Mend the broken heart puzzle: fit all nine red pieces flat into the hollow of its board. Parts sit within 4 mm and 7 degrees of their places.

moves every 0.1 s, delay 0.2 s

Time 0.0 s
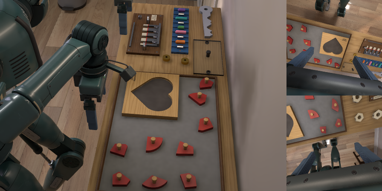C544 R471675417500600500491500400110e429631356 L487660491500600499509500600110e457618559

hold
B500500496
B500499485
B500498470
B501497455
B501496443
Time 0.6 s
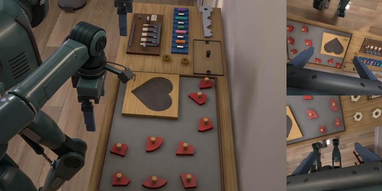C544 R469675413500600500487500401110e424631354 L488660487500600499513501599110e461618556

B501496434
B501495428
B501495425
B501495425
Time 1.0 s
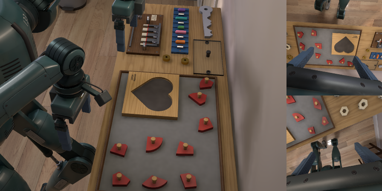C544 R458675399500600500472500404110e408631348 L489660468500600499528500596110e471618544

B501496429
B501496436
B501496445
B500497458
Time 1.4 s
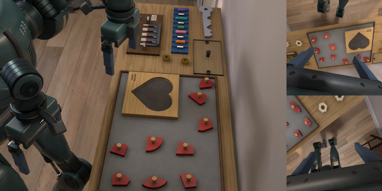C544 R441675382500600500452500412110e380631344 L485660444500600500548500588110e484618521

B500498473
B500499488
hold
hold
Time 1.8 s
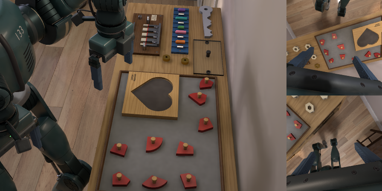C544 R430675376500600500442500418110e364631344 L481660432500600500557500582110e489618507

hold
hold
hold
L506506497500495500460
L513514493500490500460
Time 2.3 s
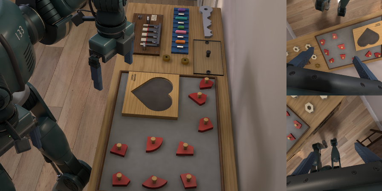C544 R430675376500600500443500418110e363631344 L481660432500600499557500582110e490618506

L522523488500485500460
L528529484500482500460
L534537481500479500460
L537542480500477500460e507516482
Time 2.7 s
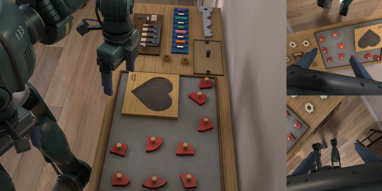C544 R430675376500600500442500418110e363631344 L488666429500600500543500590082e492622503

L538543480500476500460e506517480
L538543479500477500467e506520477
L537543480499477500500e506522476
L536544481499477499500
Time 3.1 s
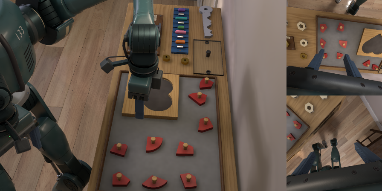C544 R430675376500600500442500418110e363631344 L501681421500600500516500599051e494627496

L535544481500476499500
L533544481500476500500
L531543482500477500500
L529542484500477499500
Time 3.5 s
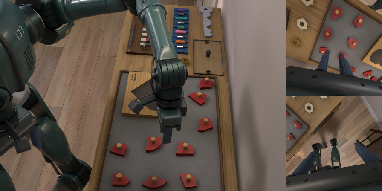C544 R430675376500600500442500418110e363631344 L518702412500600500478500598027e496641482

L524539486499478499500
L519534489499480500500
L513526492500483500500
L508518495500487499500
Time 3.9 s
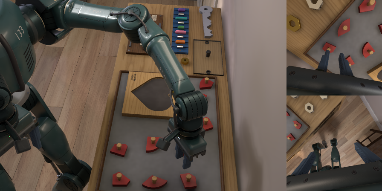C544 R430675376500600500442500418110e363631344 L528717407500600500451500587027e494651473

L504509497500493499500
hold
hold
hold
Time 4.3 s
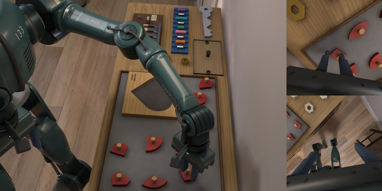C544 R430675376500600500442500418110e363631344 L532726405500600500435500576027e491659467

L500500508500499500500
L499501516500497500500
L499501526499496500500
L498502530499496500500
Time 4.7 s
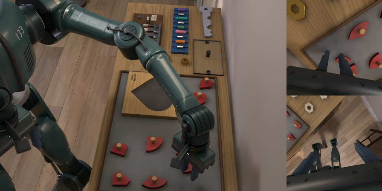C544 R430675376500600500442500418110e363631344 L532726405500600500435500576027e492658468

L498501525500496500500
L498501515500497500500e505492515
L499501507e502494505
Le501498501
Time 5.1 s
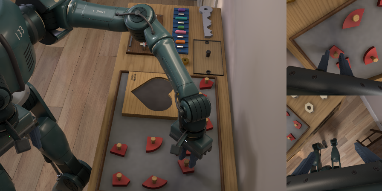C544 R430675376500600500442500418110e363631344 L531726417501600499431501572027e498652483

hold
hold
L502508500501500500500
L502516500
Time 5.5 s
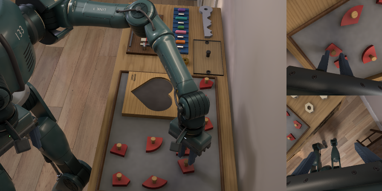C544 R430675376500600500442500418110e363631344 L531727418501600499430501571027e499652484

L501516500
L500511500
hold
L500502500
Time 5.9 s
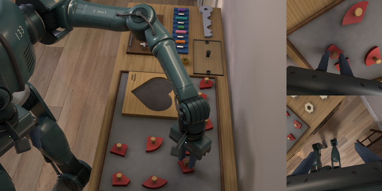C544 R430675376500600500442500418110e363631344 L532732418501600500430500572027e499655482

hold
hold
L500500500500500500473
hold
hold
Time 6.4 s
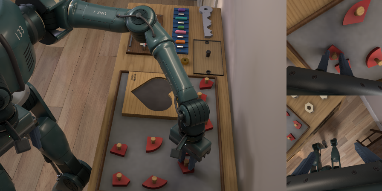C544 R430675376500600500442500418110e363631344 L532733418501600500430500572027e499655482

hold
hold
hold
L500488500
L499477502
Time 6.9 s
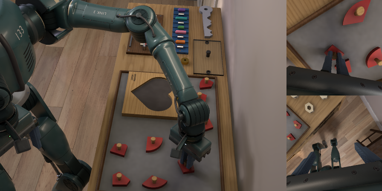C544 R430675376500600500442500418110e363631344 L532733418501600500430500572013e499655482

L496474509500504500500
L491479518500510500500
L486485530500515500500
L482491540500518500500
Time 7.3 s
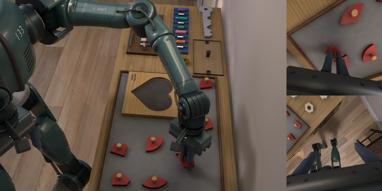C544 R430675376500600500442500418110e363631344 L531725420501600500433501574012e500649488

L477495550501521501500e503486554
L473497556501523501500e499488559
L472499559500523501500e495492562
L472500559500523501500e491499563
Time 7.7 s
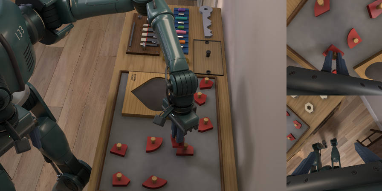C544 R430675376500600500442500418110e363631344 L523721438501600500456500590012e501643510

L472500559501524500500e488513565
L472501559501524500500
L472501559501523500500
L472501557500523501500
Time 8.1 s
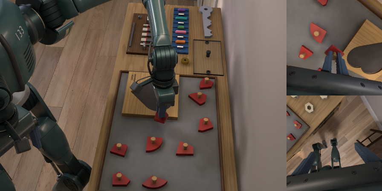C544 R430675376500600500442500418110e363631344 L512721460501600500484501599012e498644531

L475503553501522501500
L479505547501520500500
L484510536501517500500
L488513525501513500500
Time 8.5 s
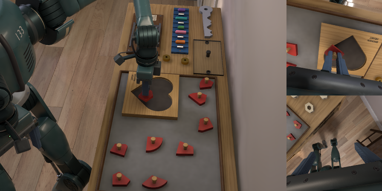C544 R430675376500600500442500418110e363631344 L500721485501600499520500598012e483657561

L494512513501508501500
L498509504
L500505501
L500502500
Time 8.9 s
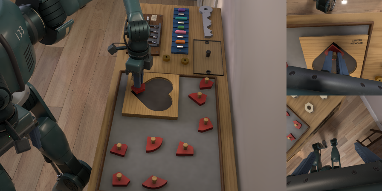C544 R430675376500600500442500418110e363631344 L496725494501600500535500594012e477661567

hold
hold
L501505500
L501510501500500499500
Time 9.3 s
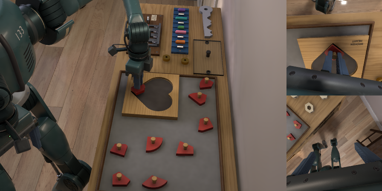C544 R430675376500600500442500418110e363631344 L496727494500600500536500593012e478662567

L500510501
L499506500
L499503500
hold
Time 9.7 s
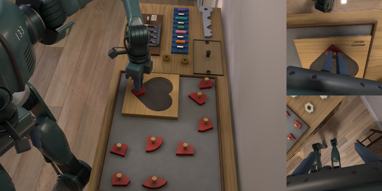C544 R430675376500600500443500418110e363631344 L496730495501600500536499593012e478662567

hold
L500501500500500500514
hold
hold
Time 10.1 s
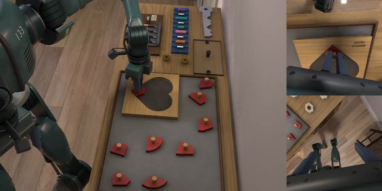C544 R430675376500600500442500418110e363631344 L496730495501600500536499593012e478662567

L500500500
L500498500
L499489500
L499480499500498500500
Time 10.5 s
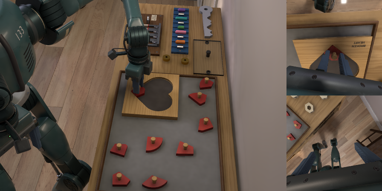C544 R430675376500600500442500418110e363631344 L496731495501600500536499593026e478662567

L498480492500489500500
L497486483500478500500
L495493471501467500500
L493496461500459500500
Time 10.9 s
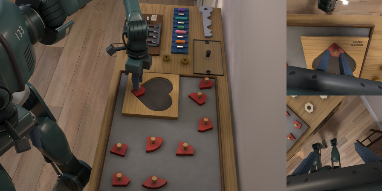C544 R430675376500600500442500418110e363631344 L495723491501600500521500598026e480660565

L490498453500453500500
L489498448499450500500
L488499445499448500500
L488500444499447500500
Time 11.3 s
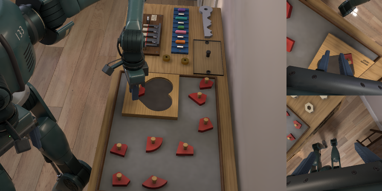C544 R430675376500600500442500418110e363631344 L491722473501600501458499591026e493651546

L488501443499446500500
L488501443499446499500
L489502448499449499500
L491504454499453500500
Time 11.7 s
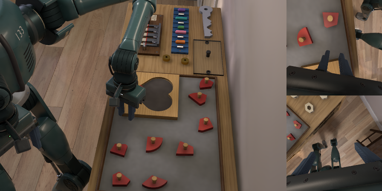C544 R430675376500600500442500418110e363631344 L486722449501600501407500537026e501647519

L493508465499461500500
L496513475499469500500e499502471
L498510487499481500500e499501485
hold
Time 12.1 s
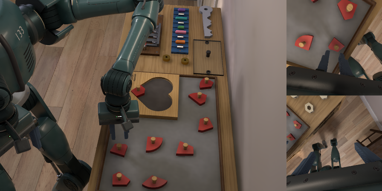C544 R430675376500600500442500418110e363631344 L482726433500600501402500480026e502648502

L500500500
hold
L500501500
L501508500
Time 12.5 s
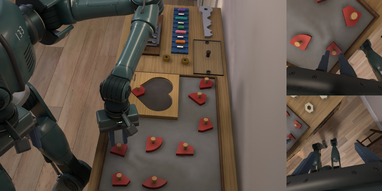C544 R430675376500600500443500418110e363631344 L482727432500600500404500474026e502648501

L501515501499500499500
L500515501
L500511501
L500506500
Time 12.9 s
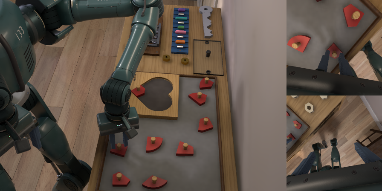C544 R430675376500600500442500418110e363631344 L482731432501600499404501474026e502650501

hold
hold
hold
L500500500500501500474
hold
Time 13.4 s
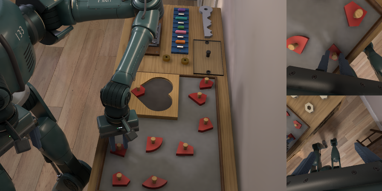C544 R430675376500600500442500418110e363631344 L482733432501600499404501474026e502651500

hold
hold
hold
hold
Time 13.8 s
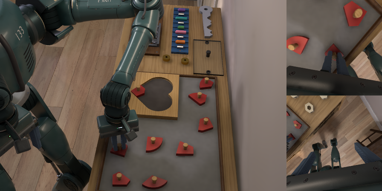C544 R430675376500600500442500418110e363631344 L482733432501600499403501475013e502651500

hold
L500488500
L501477501
L503472508500503500500
L506476519501507500500
L511482531500511500500
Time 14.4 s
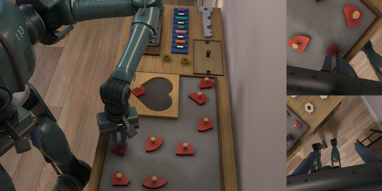C544 R430675376500600500442500418110e363631344 L482728432501600499403501474013e502649502

L515489541500513500500
L518494551501515500500e493500556
L521496557501516500500
L521499559500516500500
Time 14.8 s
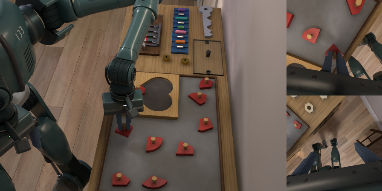C544 R430675376500600500442500418110e363631344 L488720447501600499400501491013e501646522

L521501559500516500500
L519502554501516500500
L517503546501515500500
L513506535501512500500
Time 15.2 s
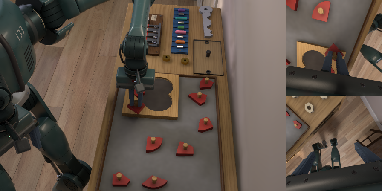C544 R430675376500600500442500418110e363631344 L496719468501600498401501511013e494651543

L509510525501509500500
L505515513501505500500
L502518504
L501512500
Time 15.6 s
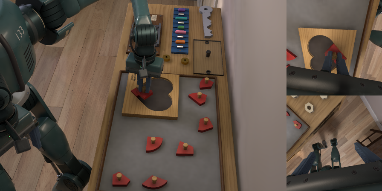C544 R430675376500600500442500418110e363631344 L502723485501600499405501530013e485658558

L500505499
L500500499
hold
L500500500
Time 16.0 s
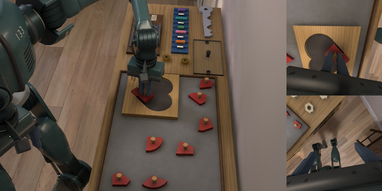C544 R430675376500600500442500418110e363631344 L502727485501600500405501530013e486658558

L500505500e500498501
L499509500499501500500e500499500
L499508500e500500500
L497505500
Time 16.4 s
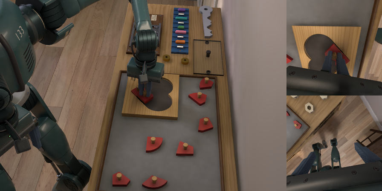C544 R430675376500600500443500418110e363631344 L502729485501600499405501531013e486658558

L498503500
L499503500
L499502500
hold
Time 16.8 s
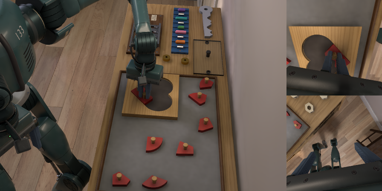C544 R430675376500600500443500418110e363631344 L501730485501600499405501531013e486658558

hold
L499500500500500500513
hold
hold
hold
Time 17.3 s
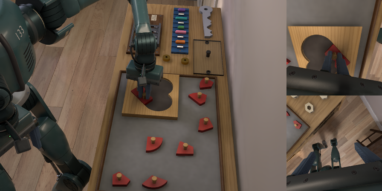C544 R430675376500600500442500418110e363631344 L501731485501600499405501531023e486658558

L500494500
L500484500
L502479496500498500500
L506483490500495500500
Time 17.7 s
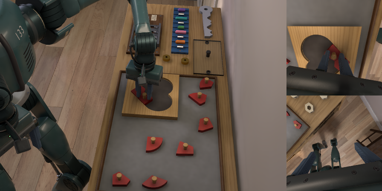C544 R430675376500600500442500418110e363631344 L501729485501600499405501531026e486658558

L512490481500493500500
L518494472500490500500
L522497463500488500500e523485461
L526498457500486500500e524486452
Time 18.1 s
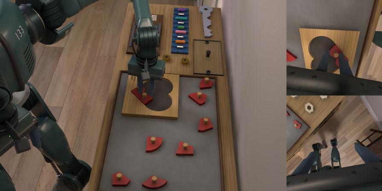C544 R430675376500600500442500418110e363631344 L504723480501600499403501524026e490655551

L529498454500486500500e521488451
L529499453500486500500
L529500453500486500500
L528501452500486500500
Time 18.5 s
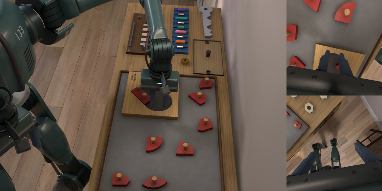C544 R430675376500600500442500418110e363631344 L514722464501600499400501507026e498650536

L527502455500486500500
L525503460500487499500
L520507468500489499500
L515512476499491500500
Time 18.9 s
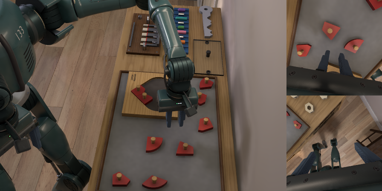C544 R430675376500600500442500418110e363631344 L525722444500600500401500486026e502650514

L509512486499494500500
L505507494
hold
hold
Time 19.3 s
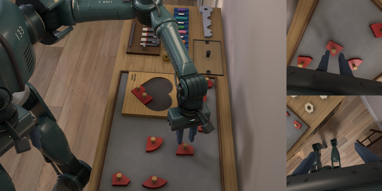C544 R430675376500600500443500418110e363631344 L532726433500600500404500473026e503654501

hold
L500508501
L500516502
L500517502
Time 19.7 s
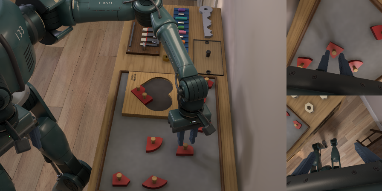C544 R430675376500600500442500418110e363631344 L532728433501600499404501473026e503655501

L501511500
hold
L500501500
hold
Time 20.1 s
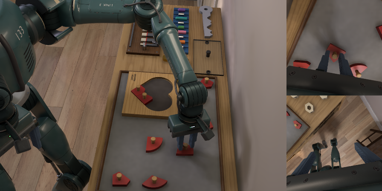C544 R430675376500600500442500418110e363631344 L532733433501600500404500473026e503657500

hold
L500500500500499499474
hold
hold
hold
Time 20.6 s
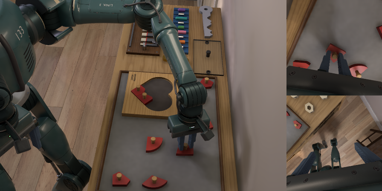C544 R430675376500600500442500418110e363631344 L532733434501600500404501472016e503657500

hold
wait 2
L500489500e499490500
L499477501500502500500e499485502
L497471507500511500500
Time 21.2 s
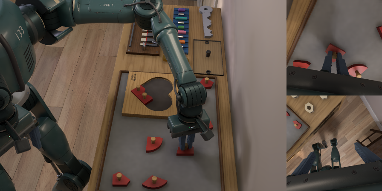C544 R430675376500600500442500418110e363631344 L532733434501600500404501472013e503657501

L493475517501521500500
L490482528500530500500
L486489536500538501500
L483494545500544501500
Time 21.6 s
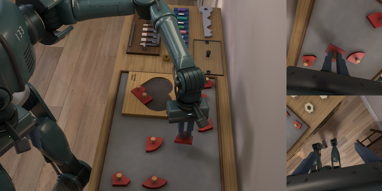C544 R430675376500600500442500418110e363631344 L530722438502600500400502492013e503651505

L481496551501547500500
L479498553500548500500e487502554
L479499553500549500500e483505553
L479501553501549500500e479507552
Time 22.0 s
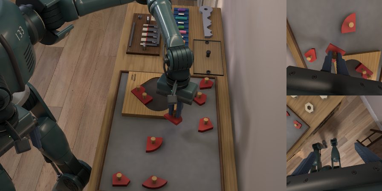C544 R430675376500600500442500418110e363631344 L522719460501600499420502560013e499651532

L479501554501549501500
L479501553501549501500
L480501552501549500500
L481502548501546500500
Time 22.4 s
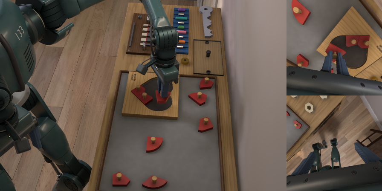C544 R430675376500600500442500418110e363631344 L515719480501600499470501595013e492653549

L484503542501542501500
L488506532501535501500
L492510522501528500500
L496515512500516500500
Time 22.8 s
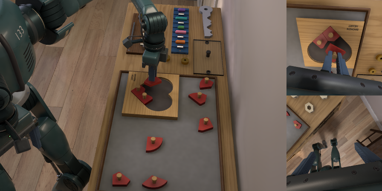C544 R430675376500600500442500418110e363631344 L507720500500600499538501593013e475662569

L499518504
L500513500
hold
hold
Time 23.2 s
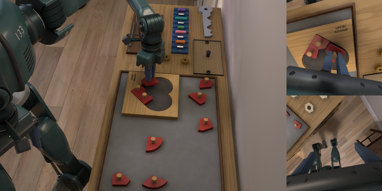C544 R430675376500600500442500418110e363631344 L506727503500600500551501586013e473664571

hold
L500505500501501500500
L500509499
L499509499
L498506500
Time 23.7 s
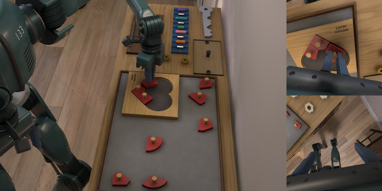C544 R430675376500600500442500418110e363631344 L506728503500600500551500586013e474664570

L498503500
L499502500
hold
hold
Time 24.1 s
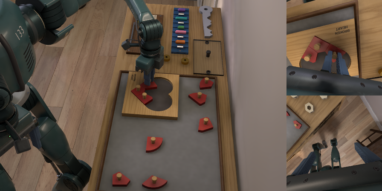C544 R430675376500600500443500418110e363631344 L505730503500600500551500586013e474664570

hold
L500500500500500500513
hold
hold
hold
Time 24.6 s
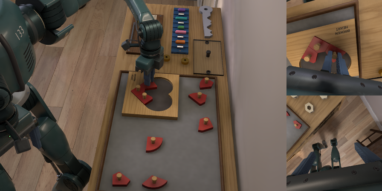C544 R430675376500600500442500418110e363631344 L505730503500600500551500586020e474664570

L500494500
L499484500
L498480495
L497484487
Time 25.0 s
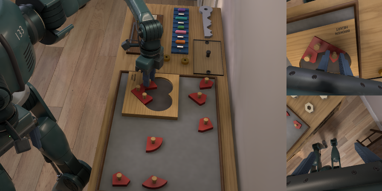C544 R430675376500600500442500418110e363631344 L505729503500600500551500586026e473664570

L495490474500501500500
L492494462
L489497451e535480463
L488498442
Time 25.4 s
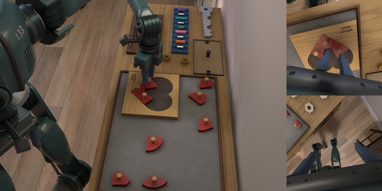C544 R430675376500600500442500418110e363631344 L504723497500600500552500586026e477662567

L488498438500501499500
L486500436
L485500436e528487435
L486500435e521488433
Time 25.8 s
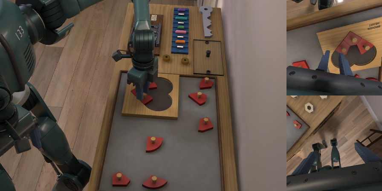C544 R430675376500600500442500418110e363631344 L499722474500600501553499585026e492654548

L487500435499501500500e514490431
L487500435
L487500436
L486501436499501500500
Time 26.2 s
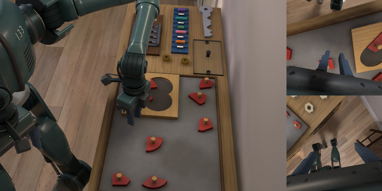C544 R430675376500600500442500418110e363631344 L492722444501600501554499584026e502648512

L487502439
L489503444
L492507455
L494512467
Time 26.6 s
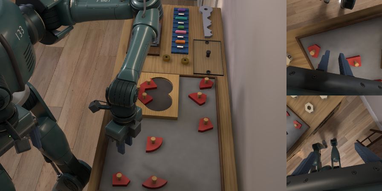C544 R430675376500600500442500418110e363631344 L486722421500600500554500584026e501650492

L497512480
hold
hold
hold
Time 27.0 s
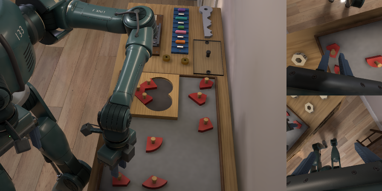C544 R430675376500600500443500418110e363631344 L483726406500600500554500584026e497654478

L500500500500501500500
L500502500
L501509500e499501497
L501516499
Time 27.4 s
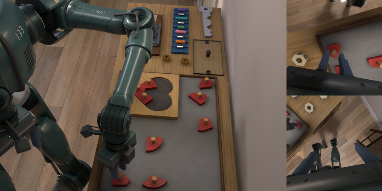C544 R430675376500600500442500418110e363631344 L483727405500600500555500583026e497654478

L501515499
L500511500
hold
L500501500
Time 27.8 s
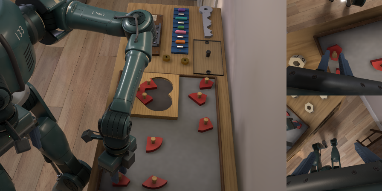C544 R430675376500600500442500418110e363631344 L483732405500600500555500583026e496656477

hold
hold
L500500500499500500474
hold
hold
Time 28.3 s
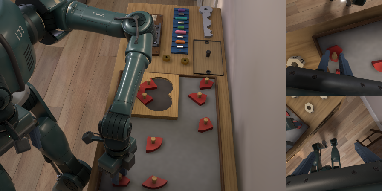C544 R430675376500600500442500418110e363631344 L483733405501600499555500583024e496656477

hold
hold
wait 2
L500488500
L500477501500499500500
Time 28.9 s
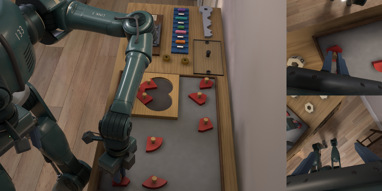C544 R430675376500600500442500418110e363631344 L483733405501600499555501583013e497656477

L502472508500496500500
L505476518501493500500
L509482530500490500500
L511489540500488500500
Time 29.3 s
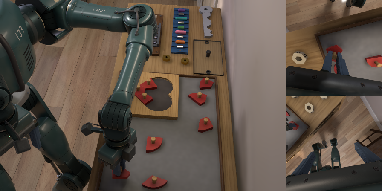C544 R430675376500600500442500418110e363631344 L484723409501600499551500586013e498651481

L513494550500485500500
L514496556501484500500e507492555
L515498558501484500500e503494557
L516500558501484500500e499498558
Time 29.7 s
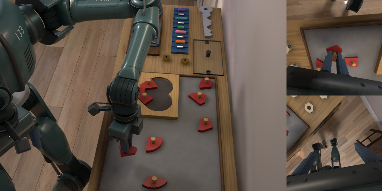C544 R430675376500600500442500418110e363631344 L490719428501600499532501595013e502647501

L516501559500483500500
L515500558500483500500
L515500558501484500500
L515500557501484500500
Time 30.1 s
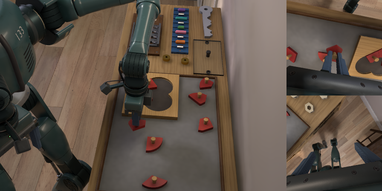C544 R430675376500600500442500418110e363631344 L496719453501600499508501600013e500648527

L516501558500484500500
L516501557500484500500
L514502552500485500500
L512503545501486500500
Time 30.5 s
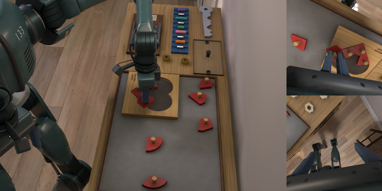C544 R430675376500600500442500418110e363631344 L503720477501600499485501599013e490654551

L509506534501488500500
L507509524501491500500
L504514512500495500500
L502517504
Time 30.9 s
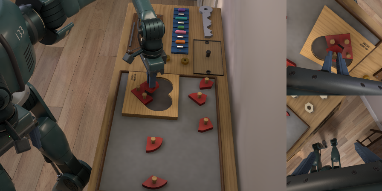C544 R430675376500600500442500418110e363631344 L507722492501600500468501595013e481660563

L500513500
hold
hold
hold
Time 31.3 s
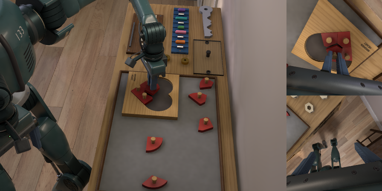C544 R430675376500600500442500418110e363631344 L508727493501600499467501594013e481661564

L500505499
L500510500501500501500
L499509501
L498505501
L498503500
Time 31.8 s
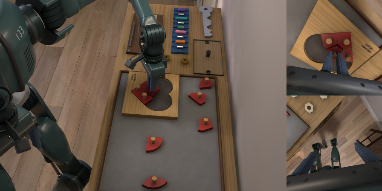C544 R430675376500600500442500418110e363631344 L508729493501600500467500594013e481661563

L499503500
hold
hold
L500500500500500500513
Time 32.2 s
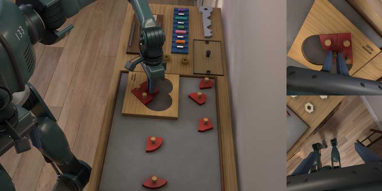C544 R430675376500600500443500418110e363631344 L507731493501600500467500594013e482661563

hold
L500500500
hold
L500498500
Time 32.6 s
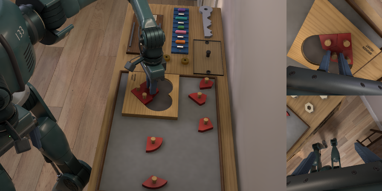C544 R430675376500600500442500418110e363631344 L507731493501600500467500594026e482661563

L500489500
L501480501500501500500
L508480502
L517486505500502500500
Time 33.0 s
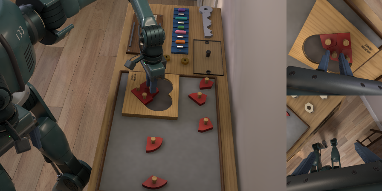C544 R430675376500600500442500418110e363631344 L507726494501600500467500594026e481661564

L529493508500504500500e502494496
L538496511500505500500
L547497513500505500500
L552499516500505500500
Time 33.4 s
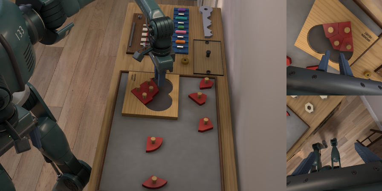C544 R430675376500600500443500418110e363631344 L516722496501600500471500596026e481660563

L556501517500505500500
L555501516500505500500
L550502514500505500500
L544505512500505499500e515494478
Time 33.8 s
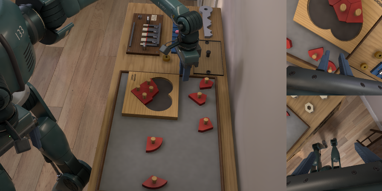C544 R430675376500600500442500418110e363631344 L538722503500600500478500598026e486658558

L534510510501504499500
L524513507
L512510503500501499500
L504504501
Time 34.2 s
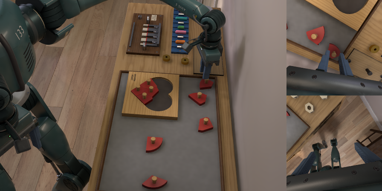C544 R430675376500600500442500418110e363631344 L555726508500600501484499599026e493656547

hold
hold
L500509500
L501516501
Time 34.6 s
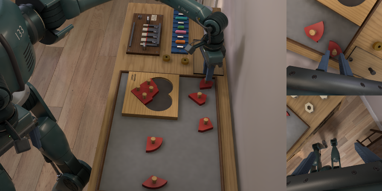C544 R430675376500600500442500418110e363631344 L556727508501600500485500599026e493656547

L500516501501500501500
L500511500
L500505499500500500500
L500502500
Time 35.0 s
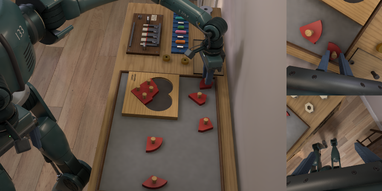C544 R430675376500600500442500418110e363631344 L556732508500600501485499599026e494658546

hold
hold
L500500500500500500474
hold
hold
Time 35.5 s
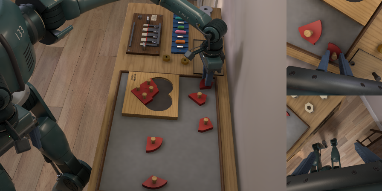C544 R430675376500600500442500418110e363631344 L556733508500600501485499599026e494658546

hold
hold
hold
hold
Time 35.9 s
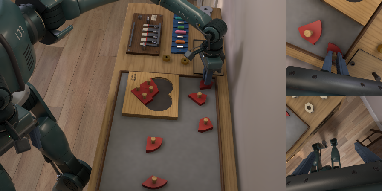C544 R430675376500600500442500418110e363631344 L556733508500600501485499599013e494658546

hold
L500488500
L499477499500498500500
L492472495500491500500
L484475490500483500500
L473482483500473500500
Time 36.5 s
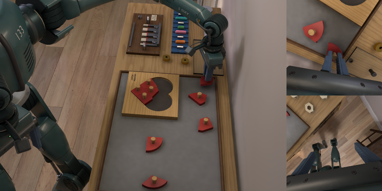C544 R430675376500600500442500418110e363631344 L555725507501600501480499598013e493656547

L464489476500466500500
L455494471500462501500
L450496468500459501500e495495506
L447498466500457500500
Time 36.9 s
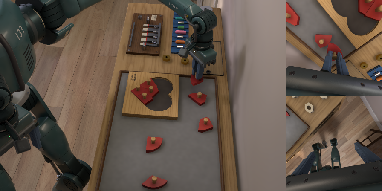C544 R430675376500600500442500418110e363631344 L544720500501600501445500583013e490655551

L447500466500457500500
L452502469499459501500
L459503474499462501500
L468507480499468501500
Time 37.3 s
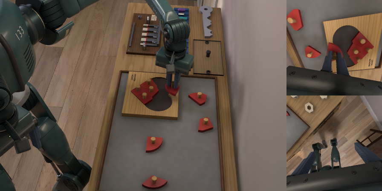C544 R430675376500600500442500418110e363631344 L520719484501600501405501531013e489654553

L477510485499476500500
L488515492500486500500
L496518497
L500513500
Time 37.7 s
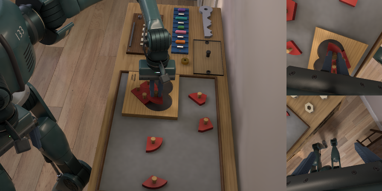C544 R430675376500600500443500418110e363631344 L510723478501600500400501497013e491654550

hold
hold
hold
hold
L501505500e501498498
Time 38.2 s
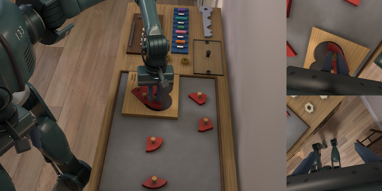C544 R430675376500600500442500418110e363631344 L509727478501600500400501495013e492655549

L501510501e501498498
L499509499499500501500
L496505498
L496503498
L498502499
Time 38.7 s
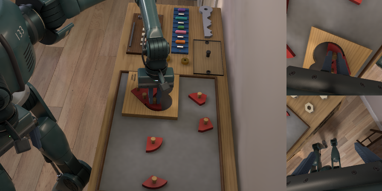C544 R430675376500600500442500418110e363631344 L509730478500600499400500495013e492655549

hold
hold
L500500500500500500513
hold
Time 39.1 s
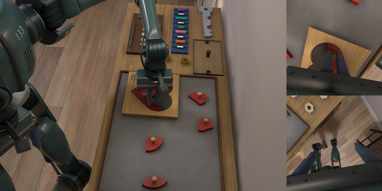C544 R430675376500600500442500418110e363631344 L508731478500600500400500495013e492655548

hold
hold
L500498500
L500489500
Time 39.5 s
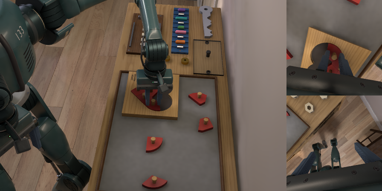C544 R430675376500600500442500418110e363631344 L508731477500600500400500495026e492655548

L500480499
L500480492
L500486483500501500500
L500492470
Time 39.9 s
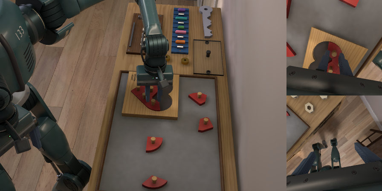C544 R430675376500600500442500418110e363631344 L508725477500600499400500495026e492654549

L500496460500502500500
L500499452
L500500447500502500500e516490446
L500502448500502499500
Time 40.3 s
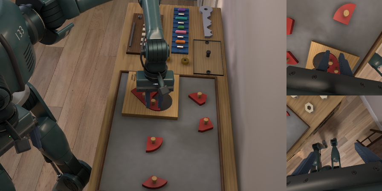C544 R430675376500600500442500418110e363631344 L508722463500600499400500497026e496650539

L499504455500502499500
L499509466
L500513476500501500500
L501510488
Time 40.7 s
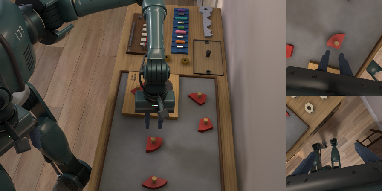C544 R430675376500600500442500418110e363631344 L508724442500600500400500500026e502648514

L500504496499501500500
hold
hold
L501508500
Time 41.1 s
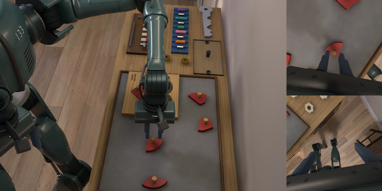C544 R430675376500600500443500418110e363631344 L508727438500600500400500501026e503650511

L501516500
L500516501
L500511501
hold
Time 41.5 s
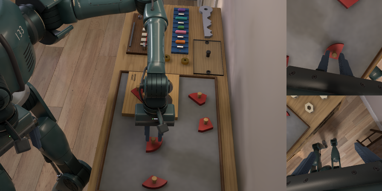C544 R430675376500600500442500418110e363631344 L508731439500600500400500501026e503651510

hold
hold
L500500500500500500474
hold
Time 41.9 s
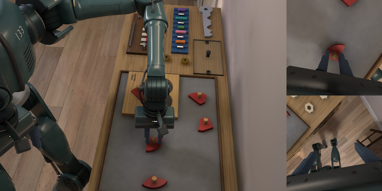C544 R430675376500600500442500418110e363631344 L508733439500600499400500501026e503653510

hold
hold
hold
hold
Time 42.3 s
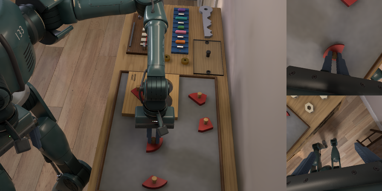C544 R430675376500600500442500418110e363631344 L508733439500600499400500501012e503653510

hold
L500489500
L500477502501498500500
L501472509500489499500
L502475519500479500500
L504481532500468500500e494488532
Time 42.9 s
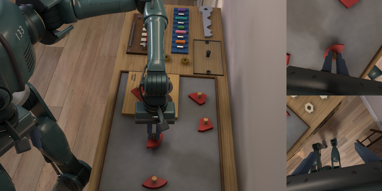C544 R430675376500600500442500418110e363631344 L508725440501600500400501495012e502649513

L505488542500460500500
L505494553500454500500
L506497559501451500500
L507499562501449500500
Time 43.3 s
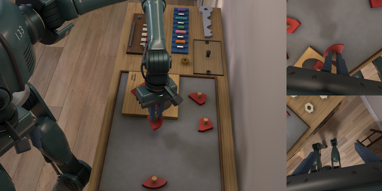C544 R430675376500600500442500418110e363631344 L510720454501600499413501451012e500646524

L507500562500449500500
L507500562500449500500
L506501561500450500500
L506502556501452500500
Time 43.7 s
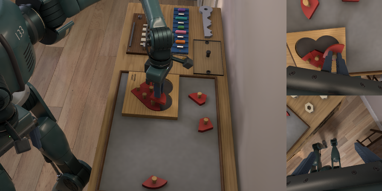C544 R430675376500600500442500418110e363631344 L513719483501600500477500403012e488653554

L506503548501456500500
L505505537500463500500
L503509526500472500500
L502515514500484500500
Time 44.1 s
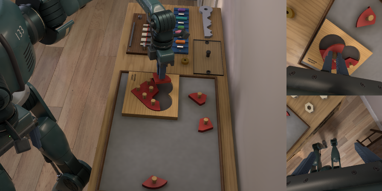C544 R430675376500600500442500418110e363631344 L516720503501600500539500408012e476662568

L501518505
L500513500
hold
hold
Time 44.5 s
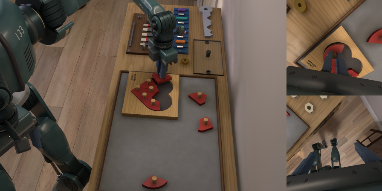C544 R430675376500600500442500418110e363631344 L516726507501600500552500414012e474663570

hold
L500502500
L500505500
L499505500
L499503500
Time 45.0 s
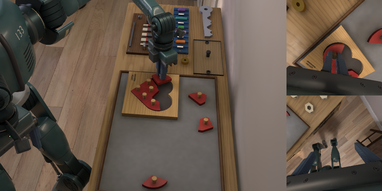C544 R430675376500600500442500418110e363631344 L516727507501600500552500414012e474663570

L499503500
L500504500
L500504501500499500500
L500504502
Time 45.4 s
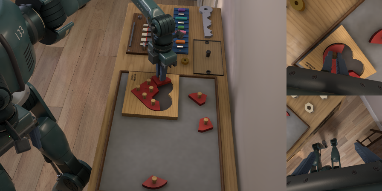C544 R430675376500600500443500418110e363631344 L516729507501600500551499414012e474664570

L500503502500499500500
L500502501
hold
hold
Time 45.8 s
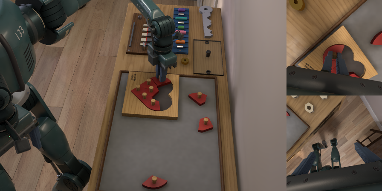C544 R430675376500600500442500418110e363631344 L516730508501600500553500415012e474664570

L500500500500500500514
hold
hold
hold
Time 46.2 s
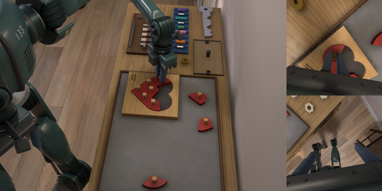C544 R430675376500600500442500418110e363631344 L516730508501600500553500415022e474664570

L500498500
L500490500
L501481499500501500500
L505481494500509500500
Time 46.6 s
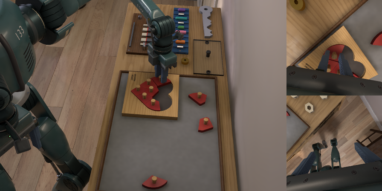C544 R430675376500600500442500418110e363631344 L516729508501600500553500415026e474664570

L509486487500518500500
L516492477501527500500
L522496470501533500500
L528498463500537500500e532479464
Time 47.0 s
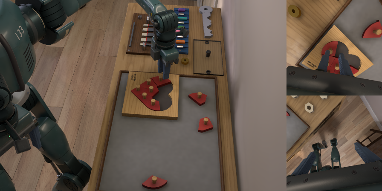C544 R430675376500600500442500418110e363631344 L518723504501600500537500407026e476662568

L530499459500540500500
L532498456500542500500
L531500455500543500500
L532501455500542500500
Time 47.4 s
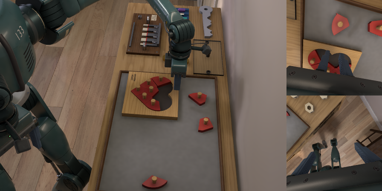C544 R430675376500600500442500418110e363631344 L532722486501600501476501403026e492653548

L532502457500542500500
L529503461499540500500
L525504466499537500500e511502457
L519509474500530499500
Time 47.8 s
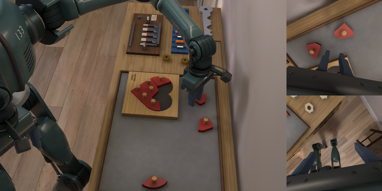C544 R430675376500600500442500418110e363631344 L544722467500600501425501434026e501653527

L514513482500523499500
L507511492500513500500
L503504498500505500500
L500500500
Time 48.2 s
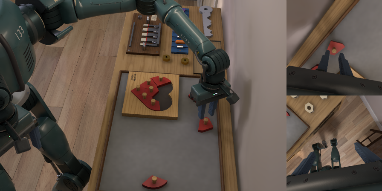C544 R430675376500600500442500418110e363631344 L550726459501600501408501462026e503654517

hold
L500501500
L500508500
L500516500499500500500
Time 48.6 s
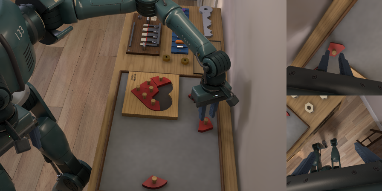C544 R430675376500600500442500418110e363631344 L550727459501600501407501464026e503655515

L500516500
L501510501
L500505500
hold
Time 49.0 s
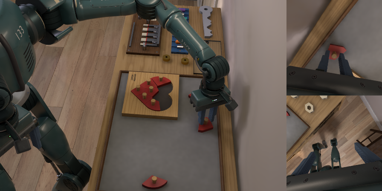C544 R430675376500600500442500418110e363631344 L550732459501600500407501464026e503657515

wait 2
L500499500500500500474
hold
L501500500
hold
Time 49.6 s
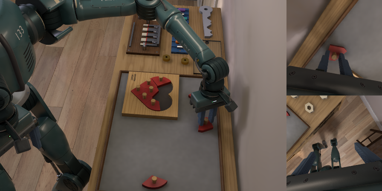C544 R430675376500600500442500418110e363631344 L550733459501600500407501464020e503658515

hold
hold
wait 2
L500489500
L499477501500498500500
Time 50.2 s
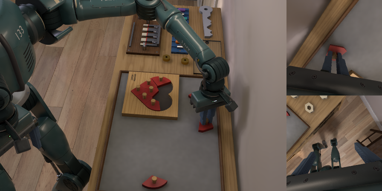C544 R430675376500600500442500418110e363631344 L551733459501600500407501464013e503658515

L496471503500490499500
L491475507500481500500
L486482512500471500500
L481489515500464500500
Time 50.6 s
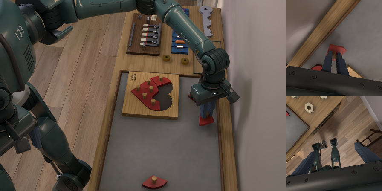C544 R430675376500600500442500418110e363631344 L549724460502600500411501455013e503654517

L477494518500459500500
L475496521500456501500e491491528
L473499522500454501500e490495529
L473500522500453500500e489498529
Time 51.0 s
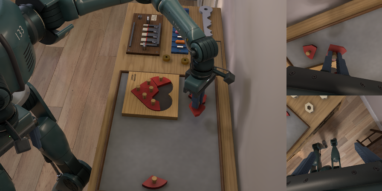C544 R430675376500600500442500418110e363631344 L540719468502600500453501412013e499650531

L473500522500454500500
L473500522500454501500
L473501522500453501500
L474501521500454500500
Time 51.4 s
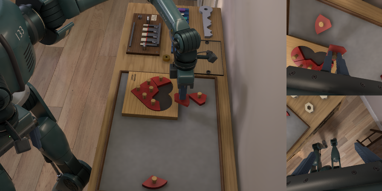C544 R430675376500600500442500418110e363631344 L529719477502600500517500402013e494650543

L475502519500457500500
L479503516500460501500
L484506513500466501500e490504515
L489509509500474500500
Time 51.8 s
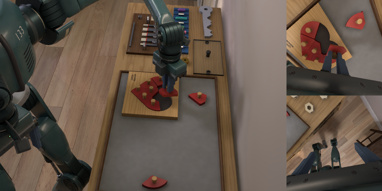C544 R430675376500600500442500418110e363631344 L518720485501600500572499430013e489654554

L494514504500486500500
L498518502e500509502
L500513500500499500500
hold
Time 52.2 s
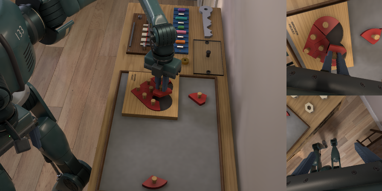C544 R430675376500600500442500418110e363631344 L515725488501600501586499450013e487656556

hold
hold
L501503500
L500505500
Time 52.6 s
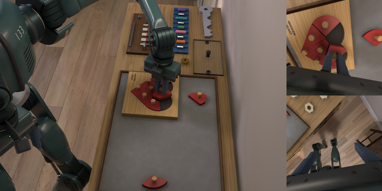C544 R430675376500600500442500418110e363631344 L515727488501600501587499450013e487656556

L499504500
L498502499
L499503500
L500505500
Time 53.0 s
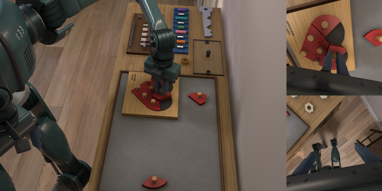C544 R430675376500600500442500418110e363631344 L515728488501600500587499450013e487657556

L500505500
L500505501
L500503501499499500500
hold
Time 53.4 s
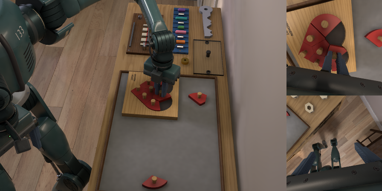C544 R430675376500600500442500418110e363631344 L515730488501600501587499450013e488657556

hold
hold
L500501500500500501513
hold
hold
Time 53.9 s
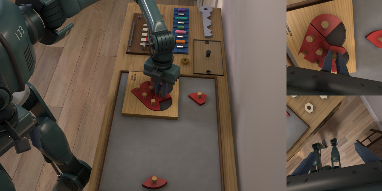C544 R430675376500600500442500418110e363631344 L515730488501600500587499451013e487657556

hold
L500494500
L500483500
L504479500500501499500
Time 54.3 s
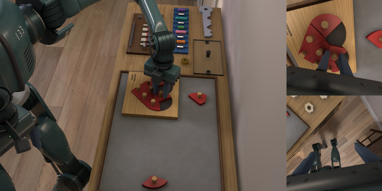C544 R430675376500600500442500418110e363631344 L515731488500600500587500451026e487657556

L510484500
L520490501501501500500
L530494501501502501500
L538498502500503501500
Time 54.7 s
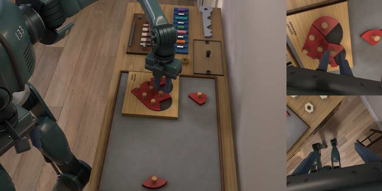C544 R430675376500600500442500418110e363631344 L517724488501600500587499450026e487656556

L544500502500503500500
L545501502e512494480
L542502501500502499500e512493478
L535506501500502499500e511498480
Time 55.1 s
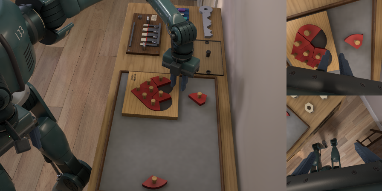C544 R430675376500600500442500418110e363631344 L532722489500600500585500447026e491655551

L526512501500502500500
L516513501
hold
L501501500500500499500
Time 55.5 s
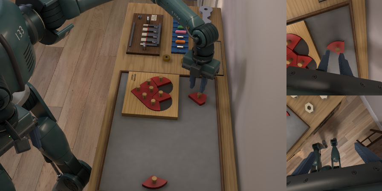C544 R430675376500600500443500418110e363631344 L548726489500600500583500445026e496654541

hold
hold
L500508500
L500515500
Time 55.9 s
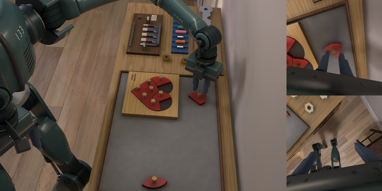C544 R430675376500600500443500418110e363631344 L548727489501600501583500444026e496654541

L500516500
L500511500
L500505500
hold
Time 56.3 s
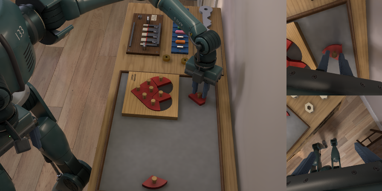C544 R430675376500600500442500418110e363631344 L548731489501600501583500444026e497656540

hold
L500500500500500499474
hold
hold
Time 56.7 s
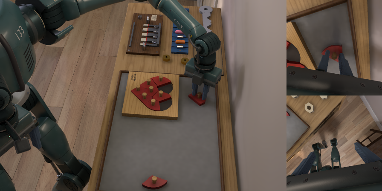C544 R430675376500600500442500418110e363631344 L548733489501600501583499444026e497656540

hold
hold
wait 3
L500488500
L499477500500502500500
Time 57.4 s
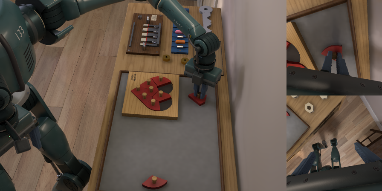C544 R430675376500600500442500418110e363631344 L548733489502600501583499444013e497656540

L495472502500511500500
L490475504500522500500
L484482505500533500500
L479489507500541500500
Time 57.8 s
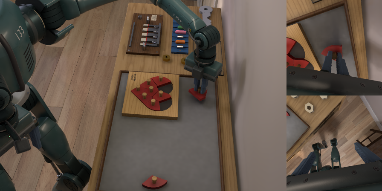C544 R430675376500600500442500418110e363631344 L548725489502600500579499439013e495654542

L473495509500547500500e487500521
L470497510500550500500
L468499511500552500500
L469500511501552500500
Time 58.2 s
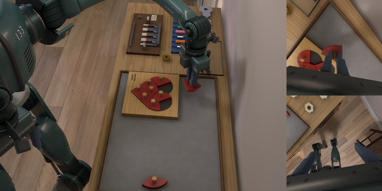C544 R430675376500600500442500418110e363632344 L537720493502600499526499404013e489654553

L472502510501550500500
L475503508500545500500
L481506506500538501500
L487509504500529501500
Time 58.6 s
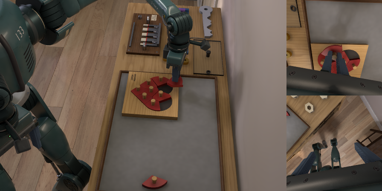C544 R430675376500600500442500418110e363631344 L525720497502600499455500411013e483659562

L493515502500517500500
L497518501500506500500
L500513500
hold
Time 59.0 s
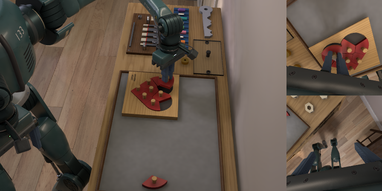C544 R430675376500600500442500418110e363631344 L520724499501600499427500431013e481660563

hold
hold
L501500500
L501501500
L501503500
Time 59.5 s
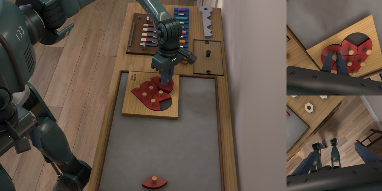C544 R430675376500600500443500418110e363631344 L520727499501600499427500432013e481660563

L500504500
L498503500
L497502500
L498503500
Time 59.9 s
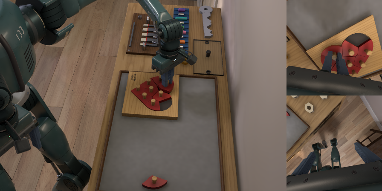C544 R430675376500600500442500418110e363631344 L521728499501600499427500432013e482661563

L499504500
L500505500
L500505500
hold
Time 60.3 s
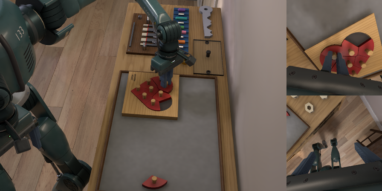C544 R430675376500600500442500418110e363631344 L520729499501600499427500432013e482661563

hold
hold
L500500500501500500513
hold
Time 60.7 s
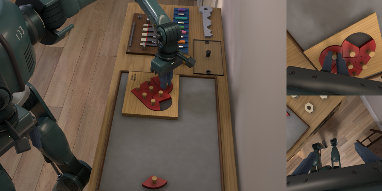C544 R430675376500600500442500418110e363631344 L520730499501600499427500432013e482661563

L500500500500500500500
hold
L500494500
L500484500
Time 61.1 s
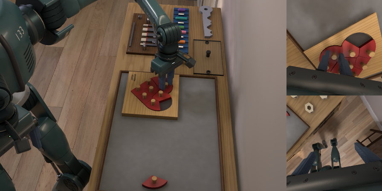C544 R430675376500600500442500418110e363631344 L520730499501600500427500432026e482661563

L499480495
L498484486e506491493
L497490474e515488483
L496494463e521486474
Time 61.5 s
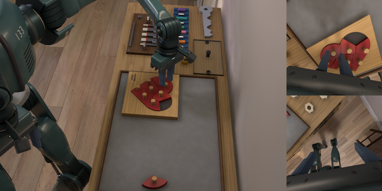C544 R430675376500600500442500418110e363631344 L520724497501600499427500431026e481660563

L495497452e526485464
L494498443e529485453
L493499439e527486449
L492500437500500500500e524488444
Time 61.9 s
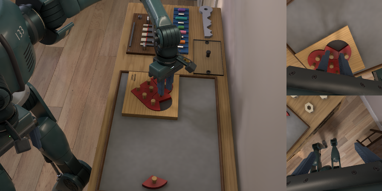C544 R430675376500600500442500418110e363631344 L517722477501600500427500432026e493653547

L492500437
L493500438
L493500438500499500500
L493500437
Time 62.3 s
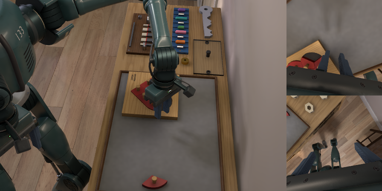C544 R430675376500600500442500418110e363631344 L514722454501600500427500432026e500650529

L493500437
L493500437
L493502441e491502442
L494503447e488503448
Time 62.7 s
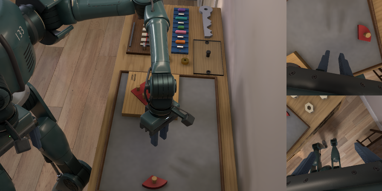C544 R430675376500600500442500418110e363631344 L510722424500600500428501431026e502650497

L496507457e488508458
L497512468
L499512481
L500506492
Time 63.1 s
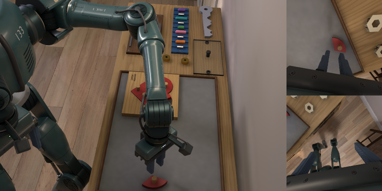C544 R430675376500600500442500418110e363631344 L508724407500600500428501431026e498652481

hold
hold
hold
hold
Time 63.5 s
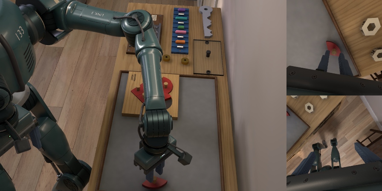C544 R430675376500600500443500418110e363631344 L508727403501600500428501431026e496655476

L501500501
hold
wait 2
L500509500
L500516500500499500500
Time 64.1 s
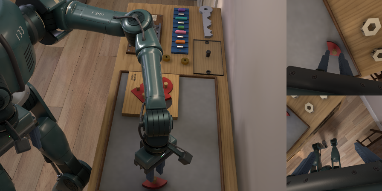C544 R430675376500600500442500418110e363631344 L508727403501600500428501431026e496655476

L500517500
L501510499
L500505499
hold
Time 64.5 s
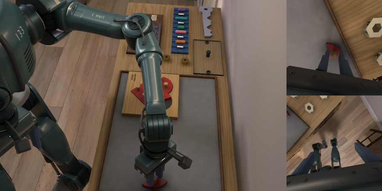C544 R430675376500600500442500418110e363631344 L508732403501600500428501430026e496658475

hold
L500500500
hold
L500500500500500500474
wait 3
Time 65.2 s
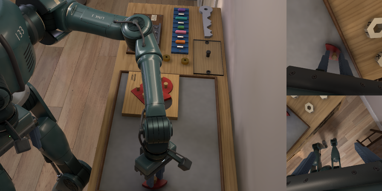C544 R430675376500600500442500418110e363631344 L508733403501600500428501430026e496658475

hold
hold
hold
L500488500
L500477502
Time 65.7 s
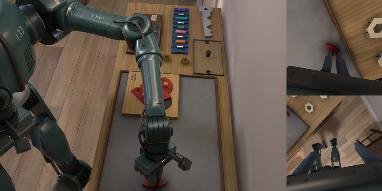C544 R430675376500600500442500418110e363631344 L508733403501600500428501430013e496658475

L501472509499497500500
L503475518500493500500
L505482530500489500500
L505489540500486501500
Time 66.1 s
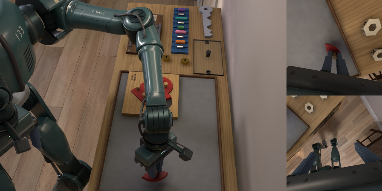C544 R430675376500600500442500418110e363631344 L509723407501600499432500427013e497652480

L507495549500484501500
L508497555501483500500
L508498558501482500500
L508499558501482501500
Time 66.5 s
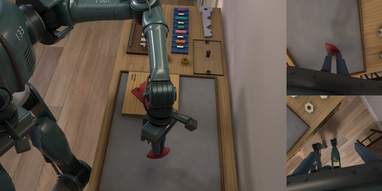C544 R430675376500600500442500418110e363631344 L512720426501600499449500414013e502648500

L508500557500483501500e497498553
L509501557500483500500e493499553
L508501558501483500500e489502554
L508502557501483500500e486505551
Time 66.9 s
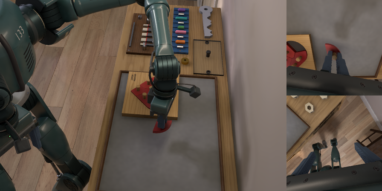C544 R430675376500600500443500418110e363631344 L515719447501600499470499405013e502647517

L507502551501483500500
L506503544500485500500
L505506534501488501500
L504509524500491501500
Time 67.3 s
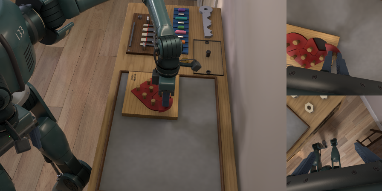C544 R430675376500600500442500418110e363631344 L518720470501600500494500400013e496649539

L503515512500494500500
L501518504
L500513500501500500500
hold
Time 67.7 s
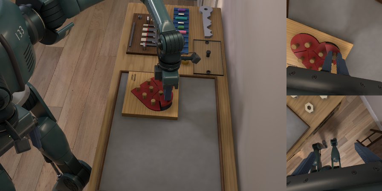C544 R430675376500600500442500418110e363631344 L520725479500600500506500400013e493653547

hold
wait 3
L499499500
hold
hold
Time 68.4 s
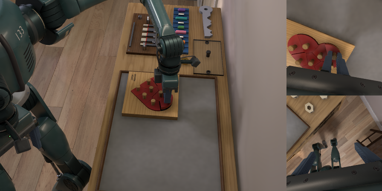C544 R430675376500600500442500418110e363631344 L520727479500600500506500400013e493653547

hold
L500503499
L500506500
L499505501
L499502501
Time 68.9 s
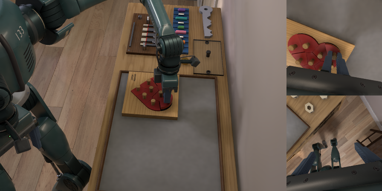C544 R430675376500600500443500418110e363631344 L519727479500600500506500400013e493653547

L499502500
L500504500
L500506500
L500505500
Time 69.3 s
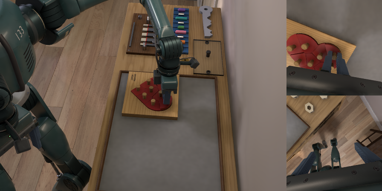C544 R430675376500600500442500418110e363631344 L519729479500600500506500400013e493654547

L500503500
hold
hold
L500501500500500500513
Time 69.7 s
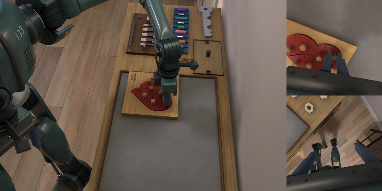C544 R430675376500600500442500418110e363631344 L519731479500600500506500400013e493654546

hold
hold
hold
L500494500
L500484500
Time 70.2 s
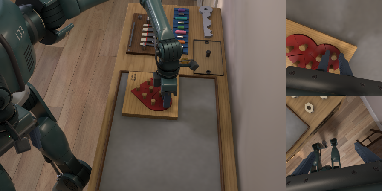C544 R430675376500600500442500418110e363631344 L519731479500600500506500400026e493655546

L497471501
L492461503e492489511
L484455506
L475454509
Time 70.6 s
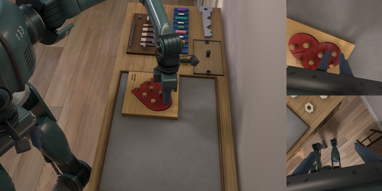C544 R430675376500600500442500418110e363631344 L519725479500600500506500400026e492653548

L470459511500501500500
L468465512
L472474511
L479483508501500500500
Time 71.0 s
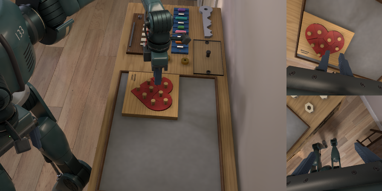C544 R430675376500600500443500418110e363631344 L508704483501600499505499400026e486651556

L488491504
L495497502
hold
hold
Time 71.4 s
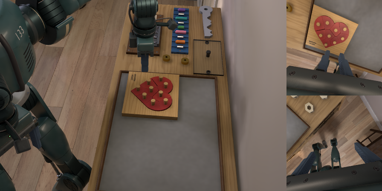C544 R430675376500600500442500418110e363631344 L500698486501600500505500400026e484651559

hold
hold
hold
hold
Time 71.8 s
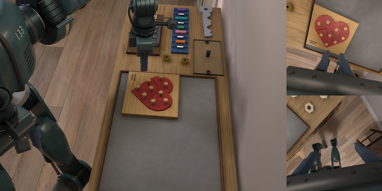C544 R430675376500600500442500418110e363631344 L500698486501600500505500400026e484651559

hold
hold
hold
hold
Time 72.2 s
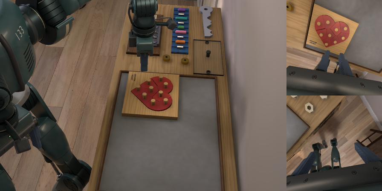C544 R430675376500600500442500418110e363631344 L500698486501600500505500400026e484651559

done
